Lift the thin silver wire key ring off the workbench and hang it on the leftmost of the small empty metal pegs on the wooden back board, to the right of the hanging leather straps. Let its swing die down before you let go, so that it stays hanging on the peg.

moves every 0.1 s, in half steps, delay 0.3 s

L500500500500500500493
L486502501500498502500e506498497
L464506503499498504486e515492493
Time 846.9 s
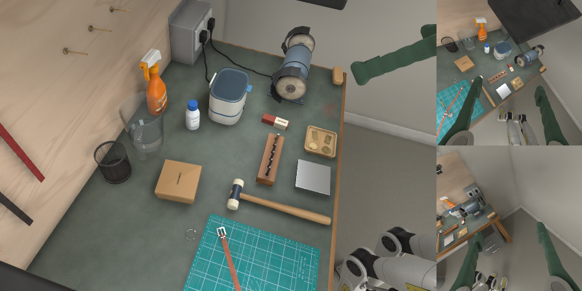C553 R762577447436556552569512572124e846578356 L570558346484579559585482549124e567528233

L438510504500496508500e511494496
L416514506500492512494e511492496
L398520507501488514500e506492501
L386528509501486516493e489500508
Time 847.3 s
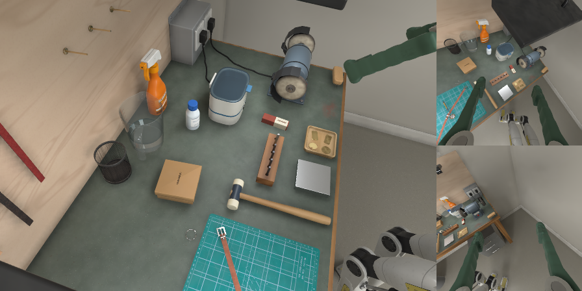C553 R762577447436556552569512572124e846578356 L566559346482579558585483549110e568528233

L384536510501484518500
L386546509503482518493
L390554511503482518500e476512513
L396562512503480518492e482504512
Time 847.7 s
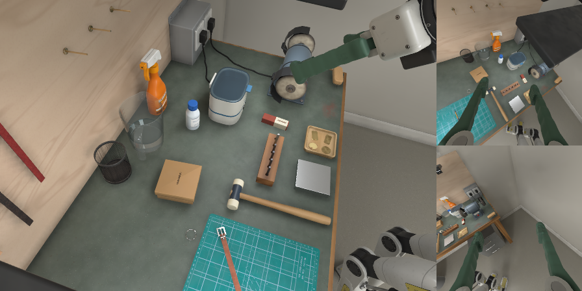C553 R762577447436556552569512572124e846578356 L542564348470577556582491556098e568527234

L406570508505476517500
L414580506507476515493
L421590503507474515500
L431600499507472513493
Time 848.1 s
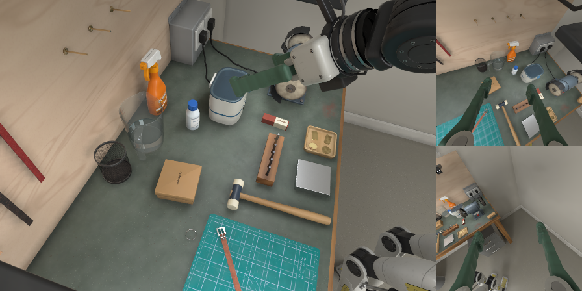C553 R762577447436556552569512572124e846578356 L520577350454572553575499567084e562530237

L446606494508472511500
L457608488510472508493
L468610480510470508500
L477614474507470507493
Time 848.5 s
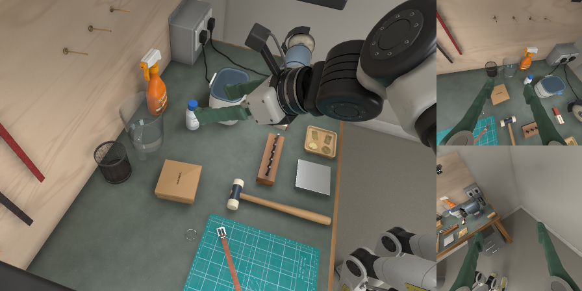C553 R762577447436556552569512572124e846578356 L503597351439564546561501579071e553538242

L483616466507472503500
L490614459508472500493
L497610450508470500500
L499606443508470499493
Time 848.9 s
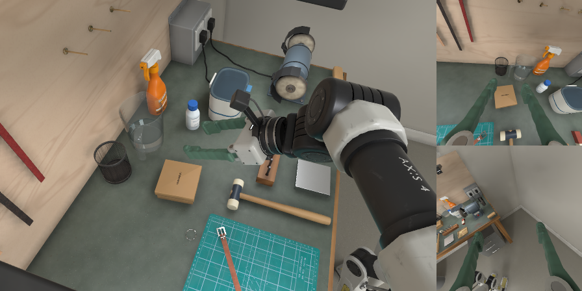C553 R762577447436556552569512572124e846578356 L497620346427559536543499590057e545546248

L502602436506472497500
L503598430506472497500
L505586430503474495500
L504572434503478495500
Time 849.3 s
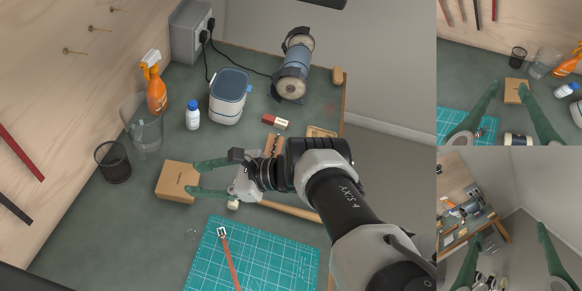C553 R762577447436556552569512572124e846578356 L496641337422558524525494597045e540553253

L504554446503484495500
L502538459502488498500
L501524473
L501516484500496498500
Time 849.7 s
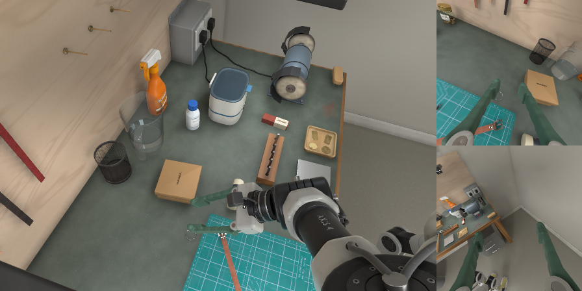C553 R762577447436556552569512572124e846578356 L497661321420560510505490599044e538557255

L500508492
L502502498
hold
hold
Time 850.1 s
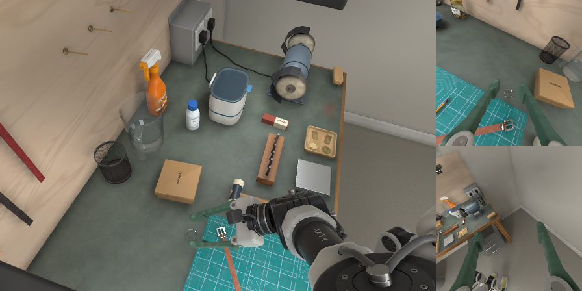C553 R762577447436556552569512572124e846578356 L497666316421560506500490599044e537558256

L498502502500500500483
L496516509
L491532516
L489540518500498500500
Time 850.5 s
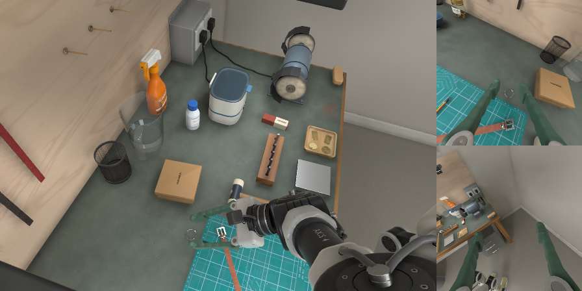C553 R762577447436556552569512572124e846578356 L497666315421561506500490599044e537558256

L490538520
L494530513
L499522504
L500516500
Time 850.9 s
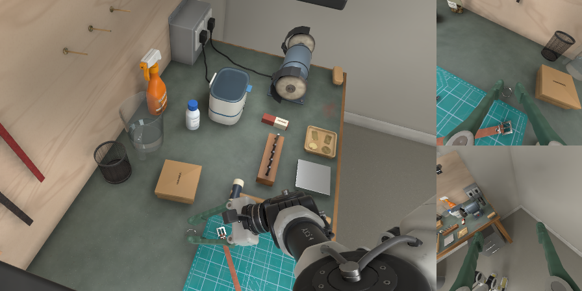C553 R762577447436556552569512572124e846578356 L496673318421561505499490599027e535564258

L500514498
L500512500
hold
hold
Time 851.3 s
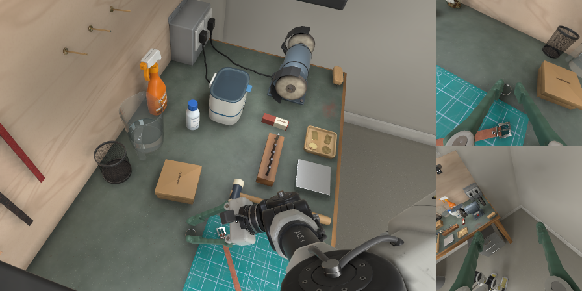C553 R762577447436556552569512572124e846578356 L495677319420560505498490599027e534569260

L498510500
L500510498
L499508496
L497506496502502500494
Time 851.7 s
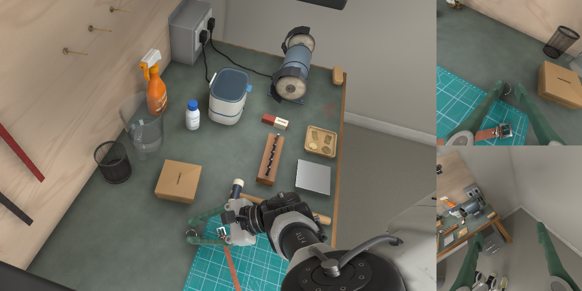C553 R762577447436556552569512572124e846578356 L495677319420560505498490600027e534570260

L499506494
L498506490502500500489
L497508486
L499508482
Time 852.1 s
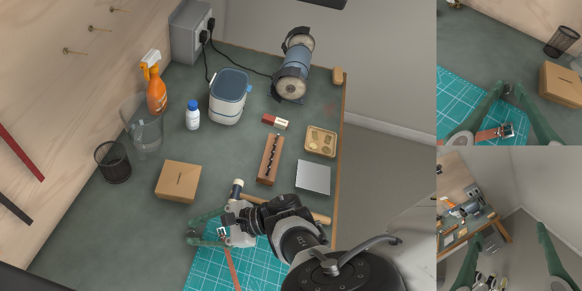C553 R762577447436556552569512572124e846578356 L495677318420560505499490599026e534569260

L499506476
L499506476498500498489
hold
L501500494
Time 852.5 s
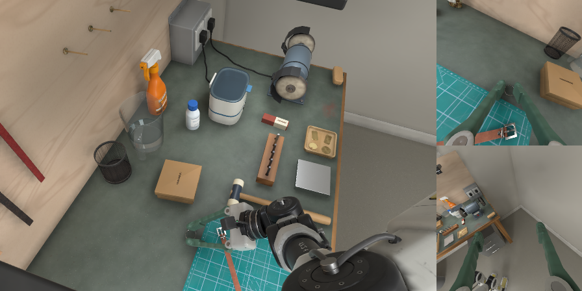C553 R762577447436556552569513572124e846578356 L495677317420560506499488599020e535569260

L499492496
L497484496
L496482499
L496484499
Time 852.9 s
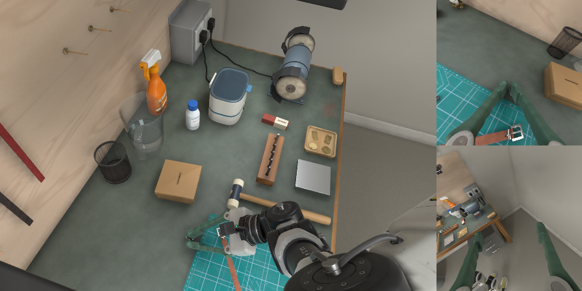C553 R762577447436556552569512572124e846578356 L495678314420560506499490599008e535567259

L498492498
hold
hold
L500500500500500500493
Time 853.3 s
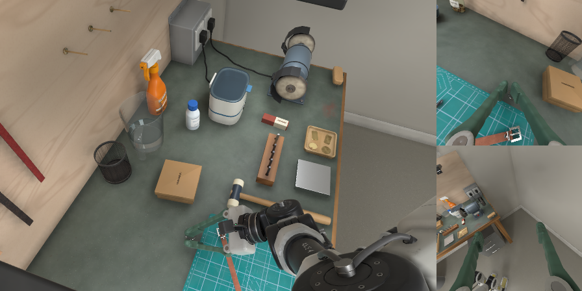C553 R762577447436556552569512572124e846578356 L494674314420560506499489599008e535563258

L500500500
hold
hold
hold
hold
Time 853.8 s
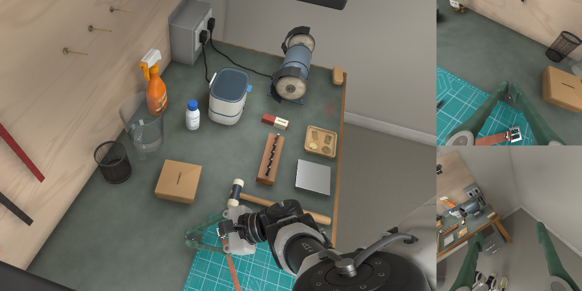C553 R762577447436556552569512572124e846578356 L494674314421560506499489599000e535563258

L509482502500500500540
L515464505500500500540e510478486
L520462506500500500540
L522474506500500500540
L515486503500500500531
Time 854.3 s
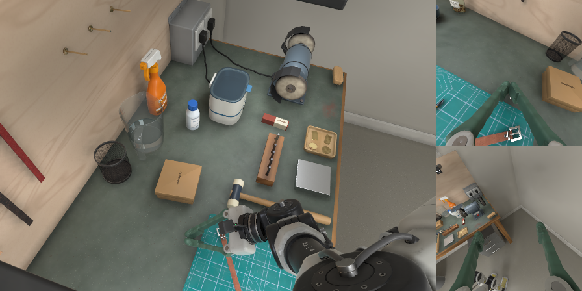C553 R762577447436556552569512572124e846578356 L495673314421560506499489599000e536562258

L507494503
L502496502
hold
hold
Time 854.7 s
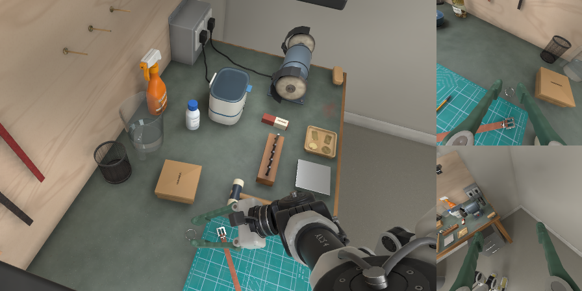C553 R762577447436556552569512572124e846578356 L499666315420560506499489599041e537558256

hold
hold
L492518510500500500483
L483532519
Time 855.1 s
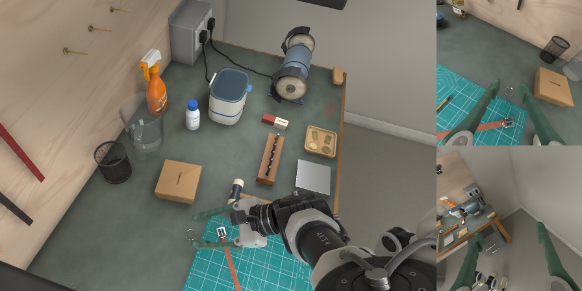C553 R762577447436556552569512572124e846578356 L499666315420560506499489599044e537558256

L480540524
L482538524
L488530514
L497522505
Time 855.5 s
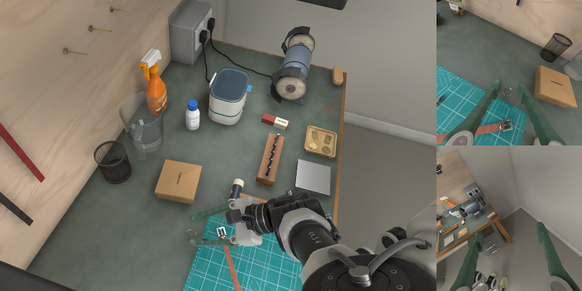C553 R762577447436556552569512572124e846578356 L497669317420560506499489599038e536562257

L500516500
L500514500
L500512500
L500512500500500498500
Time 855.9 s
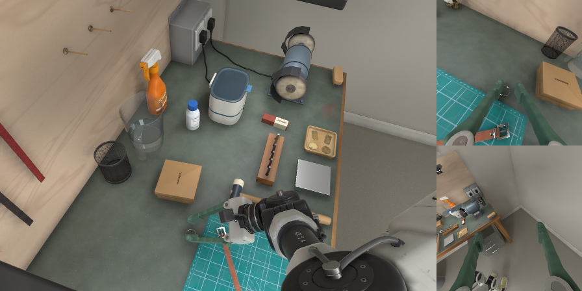C553 R762577447436556552569512572124e846578356 L495677320420560506499489599027e535569260

hold
hold
hold
L500510498
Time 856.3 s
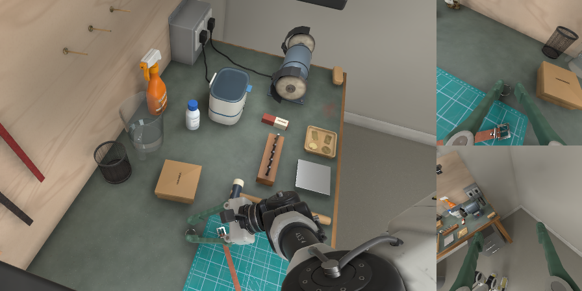C553 R762577447436556552569513572124e846578356 L495677320420560505499490599027e534570260

L499510496
L499510494502500498495
L500512492
L500510492502500498488
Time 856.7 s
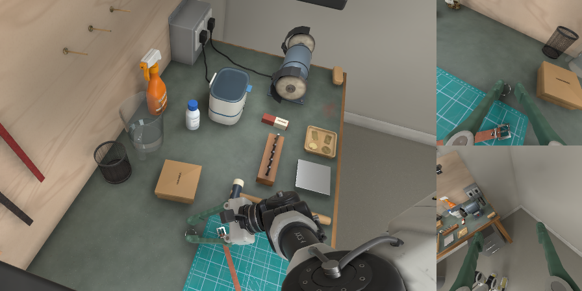C553 R762577447436556552569513572124e846578356 L495677320420560505499490599027e534570260

L500510492
L502508489
L501506486
L501504484500502500494
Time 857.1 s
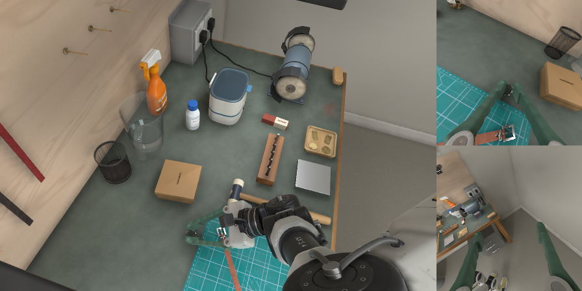C553 R762577447436556552569512572124e846578356 L494677318420560505498490599015e535569260

hold
hold
hold
L502500498
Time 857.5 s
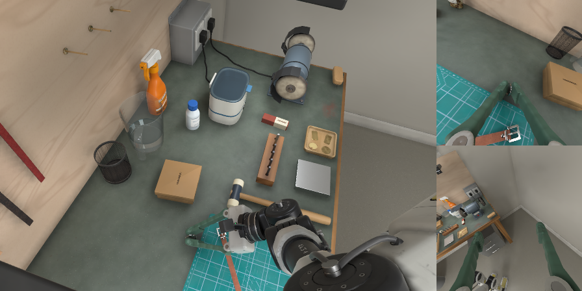C553 R762577447436556552569512572124e846578356 L494678315420560506499489599006e535568259

L499494496
L495484497
L496482499
L496484499
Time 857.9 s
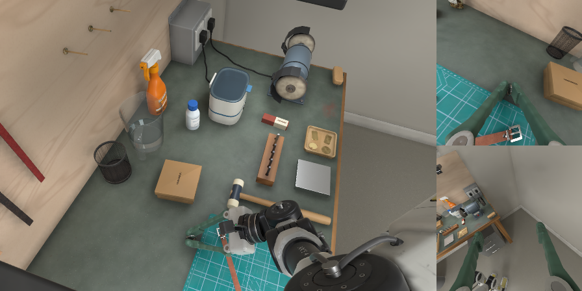C553 R762577447436556552569512572124e846578356 L495678315420560506499490599006e535568259

hold
hold
L500500500
L500500498500498500494
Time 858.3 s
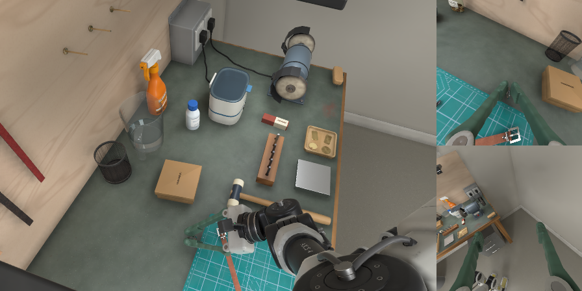C553 R762577447436556552569512572124e846578356 L493674314420560506499489599007e535564258

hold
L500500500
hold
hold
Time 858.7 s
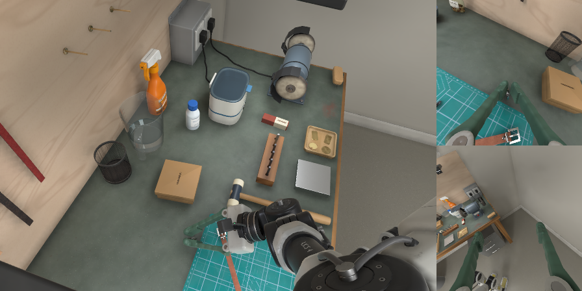C553 R762577447436556552569512572124e846578356 L493674314420560505499490599007e536564258

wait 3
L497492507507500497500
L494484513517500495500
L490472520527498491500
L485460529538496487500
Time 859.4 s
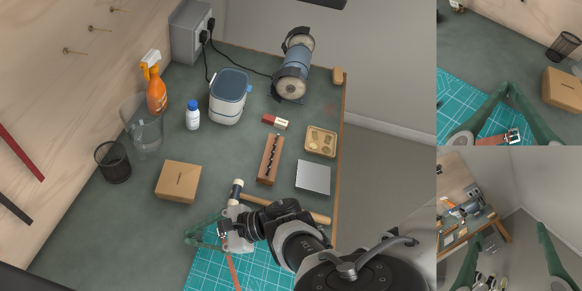C553 R762577447436556552569512572124e846578356 L493674314420560505499490599001e536564258

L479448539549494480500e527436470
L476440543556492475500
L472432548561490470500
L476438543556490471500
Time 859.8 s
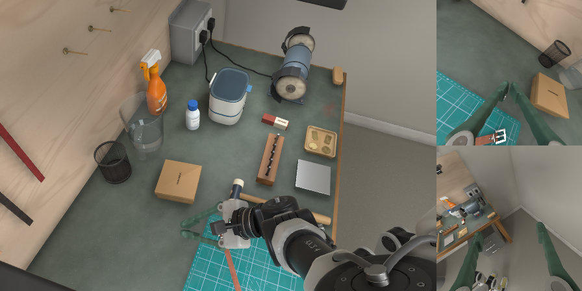C553 R762577447436556552569512572124e846578356 L491668319424563516495471596003e538556255

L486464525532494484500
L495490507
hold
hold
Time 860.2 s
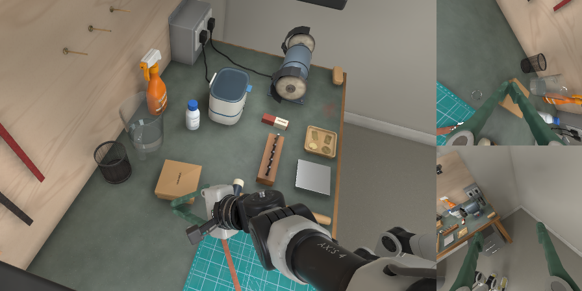C553 R762577447436556552569512572124e846578356 L486655328435566538479437575000e544543249

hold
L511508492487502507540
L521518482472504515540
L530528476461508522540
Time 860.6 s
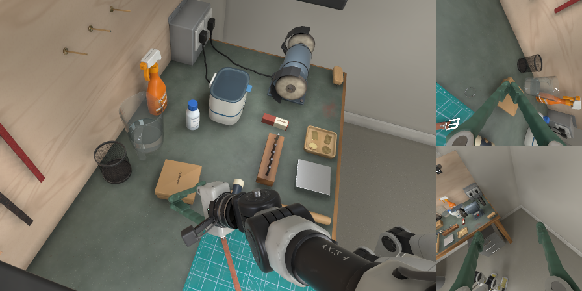C553 R762577447436556552569512572124e846578356 L485654329436565540478434572000e545543249

L533532471452508523532
L536534467446508525500
L536534467445508523500
L531530472456506514500
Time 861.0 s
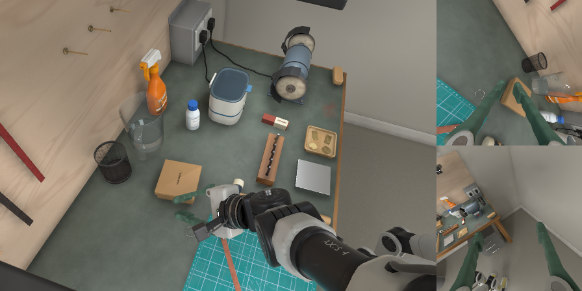C553 R762577447436556552569512572124e846578356 L489657326431565531486446583026e543545251

L523520479467504510500
L514512487479502506500
L509508492489500504500
hold
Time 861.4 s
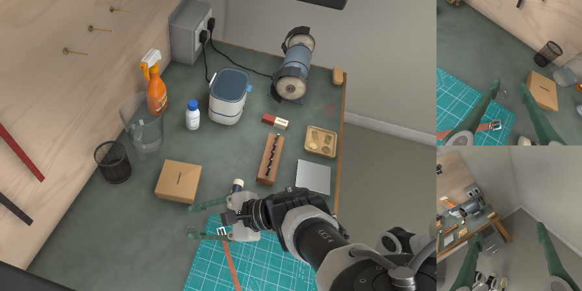C553 R762577447436556552569512572124e846578356 L497664319423562512498479598044e538555255

L501504496498500500500
hold
hold
hold
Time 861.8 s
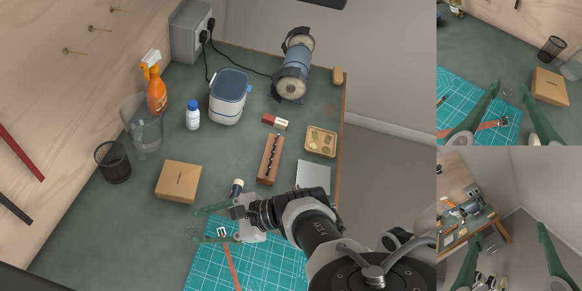C553 R762577447436556552569512572124e846578356 L499665318421560507500489599044e537560257

L491516508500498500483
L485532515
L481540520
L483538519
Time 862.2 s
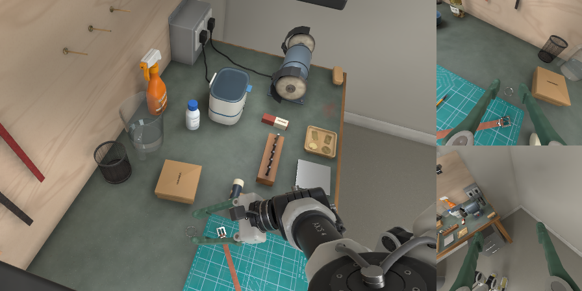C553 R762577447436556552569512572124e846578356 L499666317421560506500489599044e537560257

L490530512
L497522505
L500516500
L500514500
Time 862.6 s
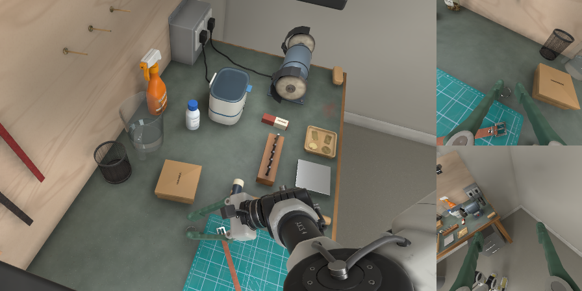C553 R762577447436556552569512572124e846578356 L495674321421561505499489599027e534568260

L500510500
hold
hold
hold
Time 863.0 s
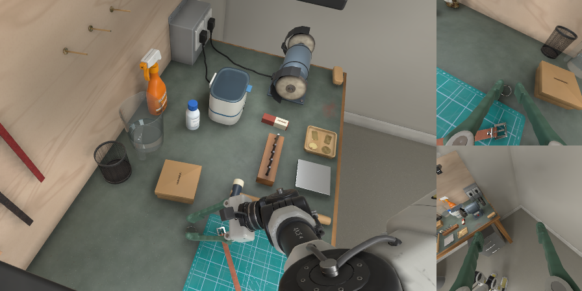C553 R762577447436556552569512572124e846578356 L495677321420560505498489599027e534570261

hold
L500510500
L499510496
L499510494500502498495
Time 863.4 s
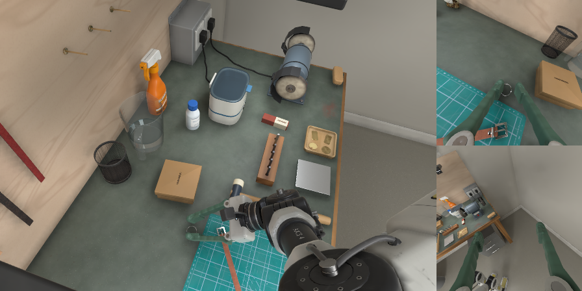C553 R762577447436556552569512572124e846578356 L495677321420560505499490599027e534571261

L497508494
L497506493502500498490
L498506490
L498504488
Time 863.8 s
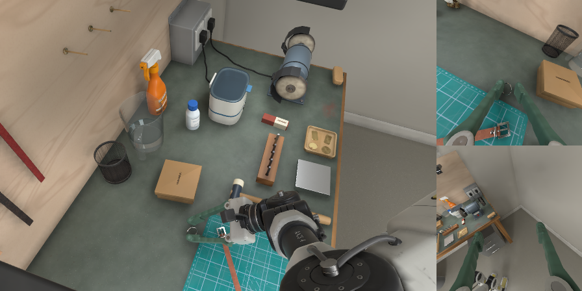C553 R762577447436556552569512572124e846578356 L495677320420560505499491600022e534570260

L499504484
L500502480500500500495
hold
L499500494
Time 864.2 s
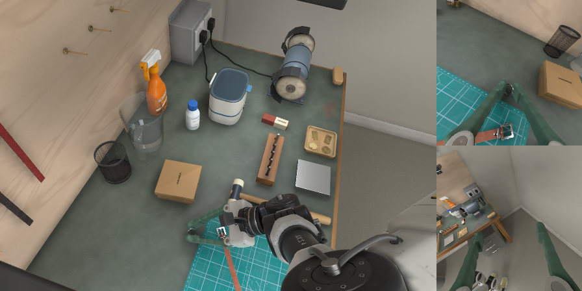C553 R762577447436556552569512572124e846578356 L495677319421561506499489599014e534569260

L498494498
L496486499
L496484499
L496486499
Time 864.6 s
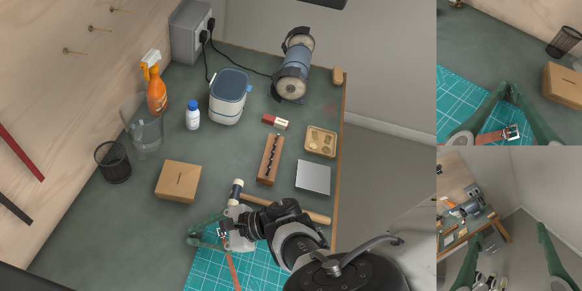C553 R762577447436556552569512572124e846578356 L495678316421561506499489599008e535567259

L496492499
hold
hold
L500500500500500500492
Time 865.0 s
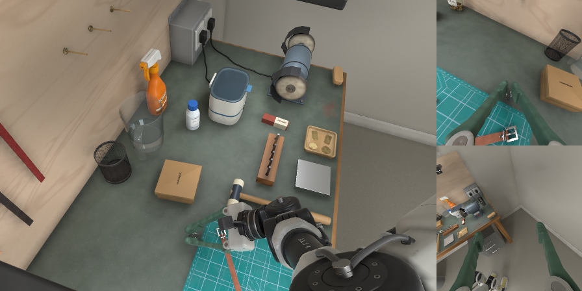C553 R762577447436556552569512572124e846578356 L494674316421561506499489599008e535564259

hold
hold
hold
hold
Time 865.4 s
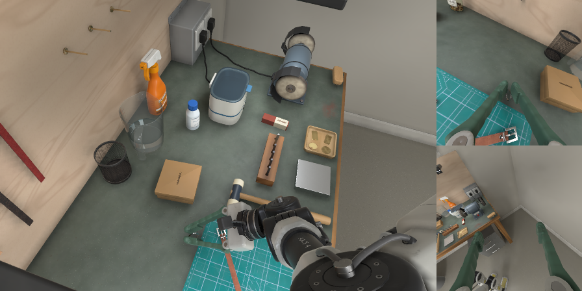C553 R762577447436556552569512572124e846578356 L494674316421561506499489599008e535564259

hold
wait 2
L499496504504500499500
L496488509511500496500
L492480514521498494500
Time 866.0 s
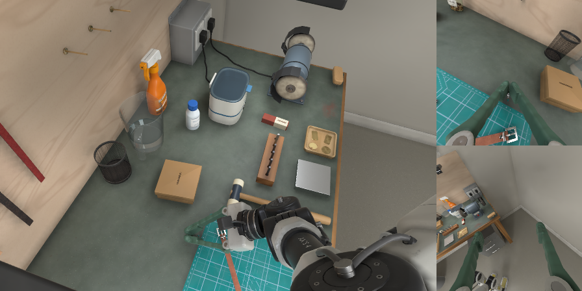C553 R762577447436556552569512572124e846578356 L494674316421561506499489599001e535564259

L492472520531498490500
L487462527540498486500
L482452534547496481500e524438477
L477446539554494475500e531440470
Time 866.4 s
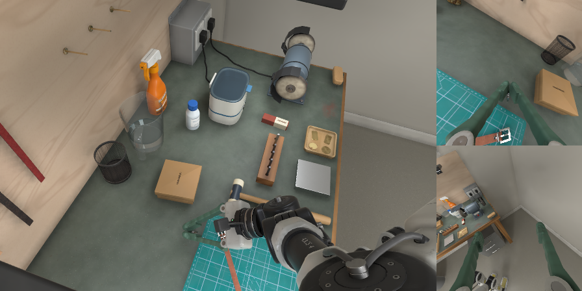C553 R762577447436556552569512572124e846578356 L493672318423562512497478598001e536561258

L476440543560492472500e531442472
L474436544561490468500
L472436544559488466500
L472436546556488465500
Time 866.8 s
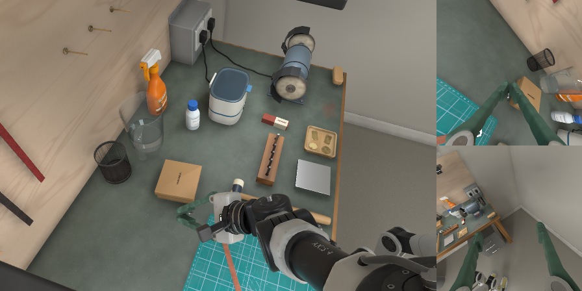C553 R762577447436556552569512572124e846578356 L488661325431565532487446583001e541549253

L472434546556488463500
L470432546556488461500
L468430547554486461500
L468430547553486459500
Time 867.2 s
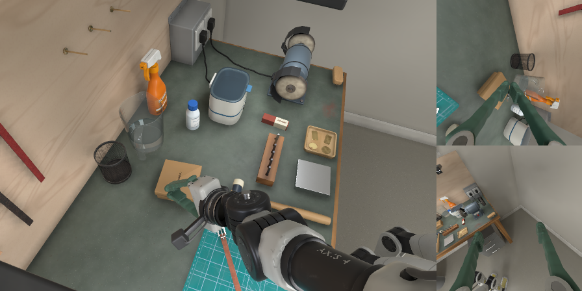C553 R762577447436556552569512572124e846578356 L483647335443562554464422551001e546540249

L469430549553486457500
L467428549553488457500
L464426547551488458500
L464426547551488456500
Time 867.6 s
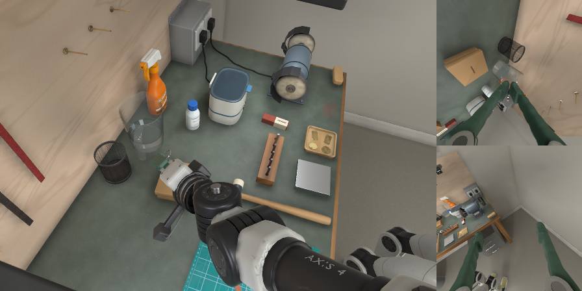C553 R762577447436556552569512572124e846578356 L476632345454552572437424514001e548540246

L465422549553490457500
L465420551553492457500
L465418549553492459500
L465424543548494464500
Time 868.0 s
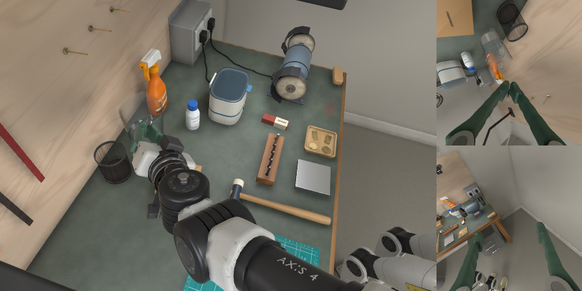C553 R762577447436556552569512572124e846578356 L468616356461536585415449483001e547546245

L471434538543496471500
L479448528535498481500
L486464521524500487500
L490476514515500493500
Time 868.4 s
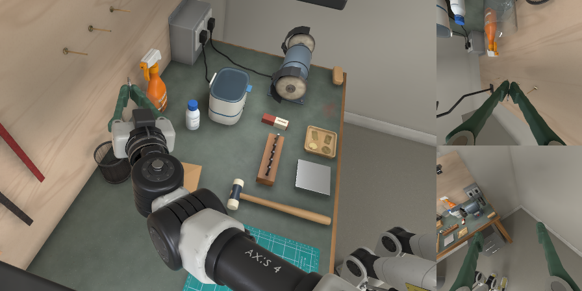C553 R762577447436556552569512572124e846578356 L461600366465514592407485467001e542556248

L495486507509500496500
L498492502
L498496500502500500500
hold
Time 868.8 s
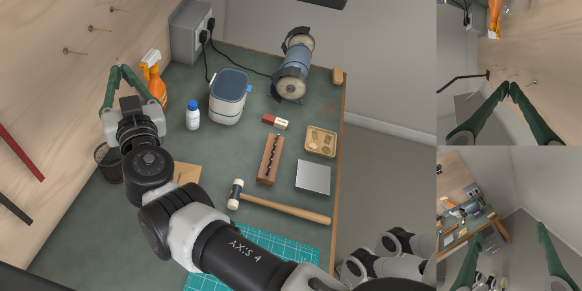C553 R762577447436556552569512572124e846578356 L458593370465502594406498465001e539561251

hold
hold
L478504510
L455510523502500500500
L446512527
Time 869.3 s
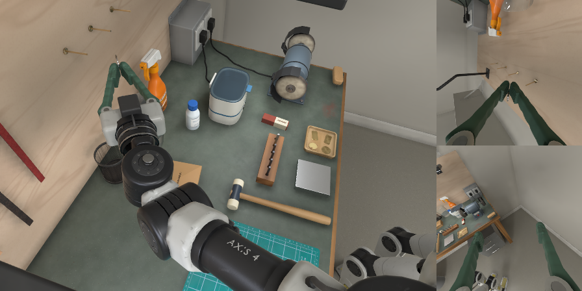C553 R762577447436556552569512572124e846578356 L458592370465500594406500465001e539561252

L447512522
L456508516
L465504511
L471502508
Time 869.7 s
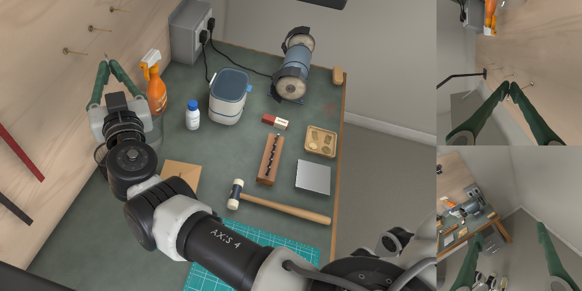C553 R762577447436556552569512572124e846578356 L450593374466500594406500466001e535567258

L475504507
L477506508
L477504508
L481504508
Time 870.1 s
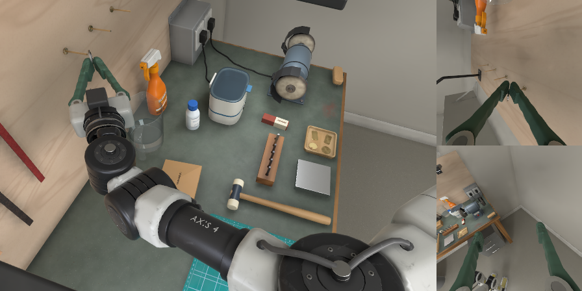C553 R762577447436556552569512572124e846578356 L442595376465500594406500465001e532572265

L484504503
L492506501
L496508501
L498508500
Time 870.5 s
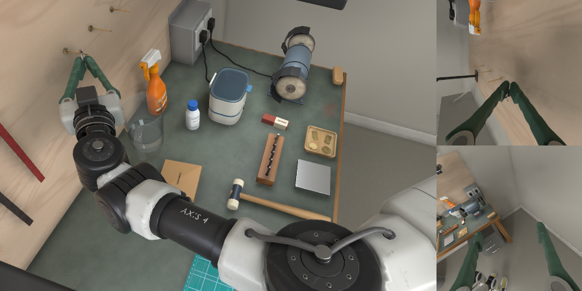C553 R762577447436556552569512572124e846578356 L438596378466500594406500466001e531575269

hold
hold
hold
L502502500498500500510
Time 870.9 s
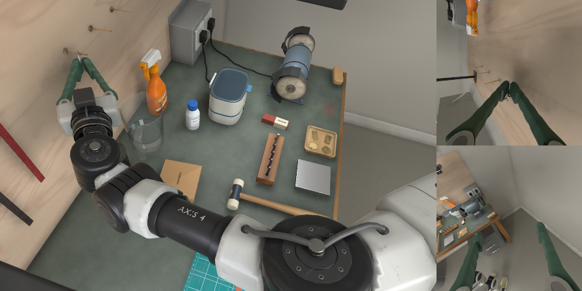C553 R762577447436556552569512572124e846578356 L436597379465500594406500465001e530576271

hold
hold
hold
hold
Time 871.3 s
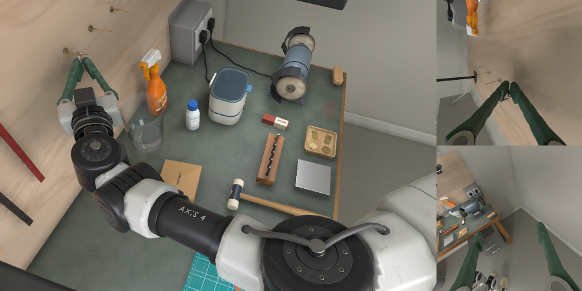C553 R762577447436556552569512572124e846578356 L436597379465500594406500465007e530576271

hold
L499502496
L502506491
L505510485
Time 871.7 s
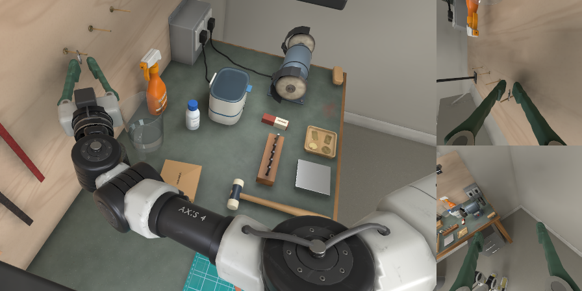C553 R762577447436556552569512572124e846578356 L436597379465500594406500465016e530576271

L510510476
L516510464
L522510453502502500500
L532508441502502500524
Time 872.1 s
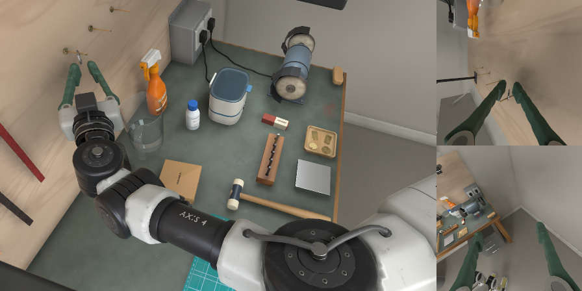C553 R762577447436556552569512572124e846578356 L437599376465500594406499465016e531575269

L547508434
L559506434500500500540
L568506438500500500540e530454445
L562504452500502500529
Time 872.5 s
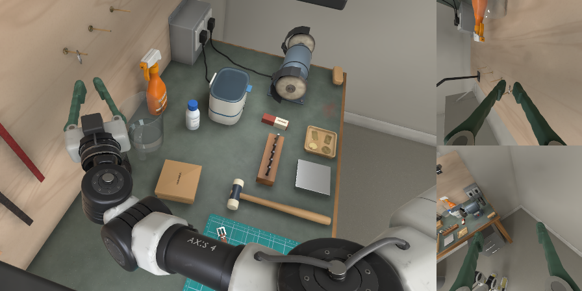C553 R762577447436556552569512572124e846578356 L441601367465500594406500465017e533571263

L545502467
L525504483
L509502494
hold
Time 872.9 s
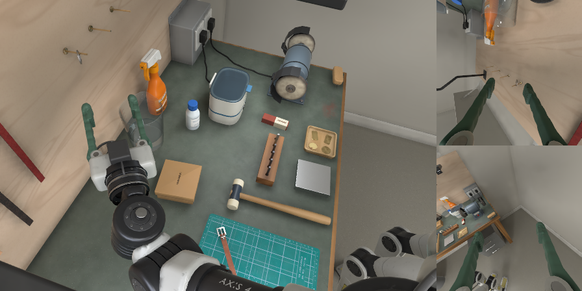C553 R762577447436556552569512572124e846578356 L455602354465500594406500465069e539561252

hold
hold
L500500500
hold
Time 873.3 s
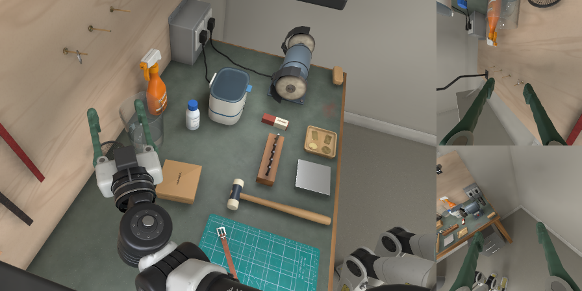C553 R762577447436556552569512572124e846578356 L458602352465500594406500465070e541559250

hold
hold
hold
hold
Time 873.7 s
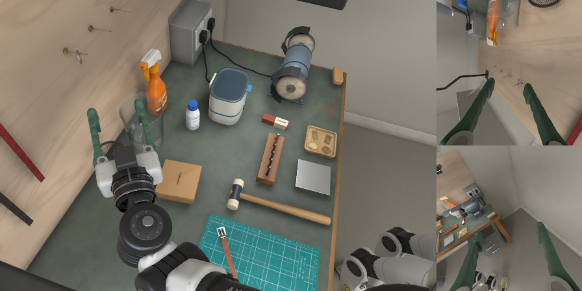C553 R762577447436556552569512572124e846578356 L458602352466500594406500466070e540560250

hold
hold
hold
hold
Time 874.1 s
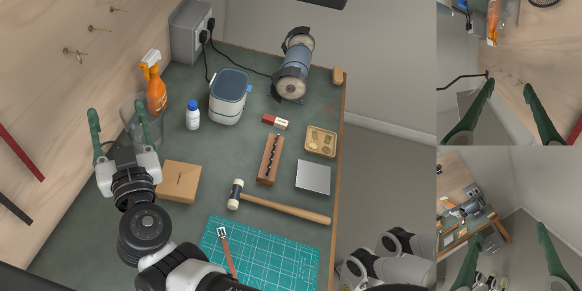C553 R762577447436556552569512572124e846578356 L458602352466500594406500466070e540560250

done
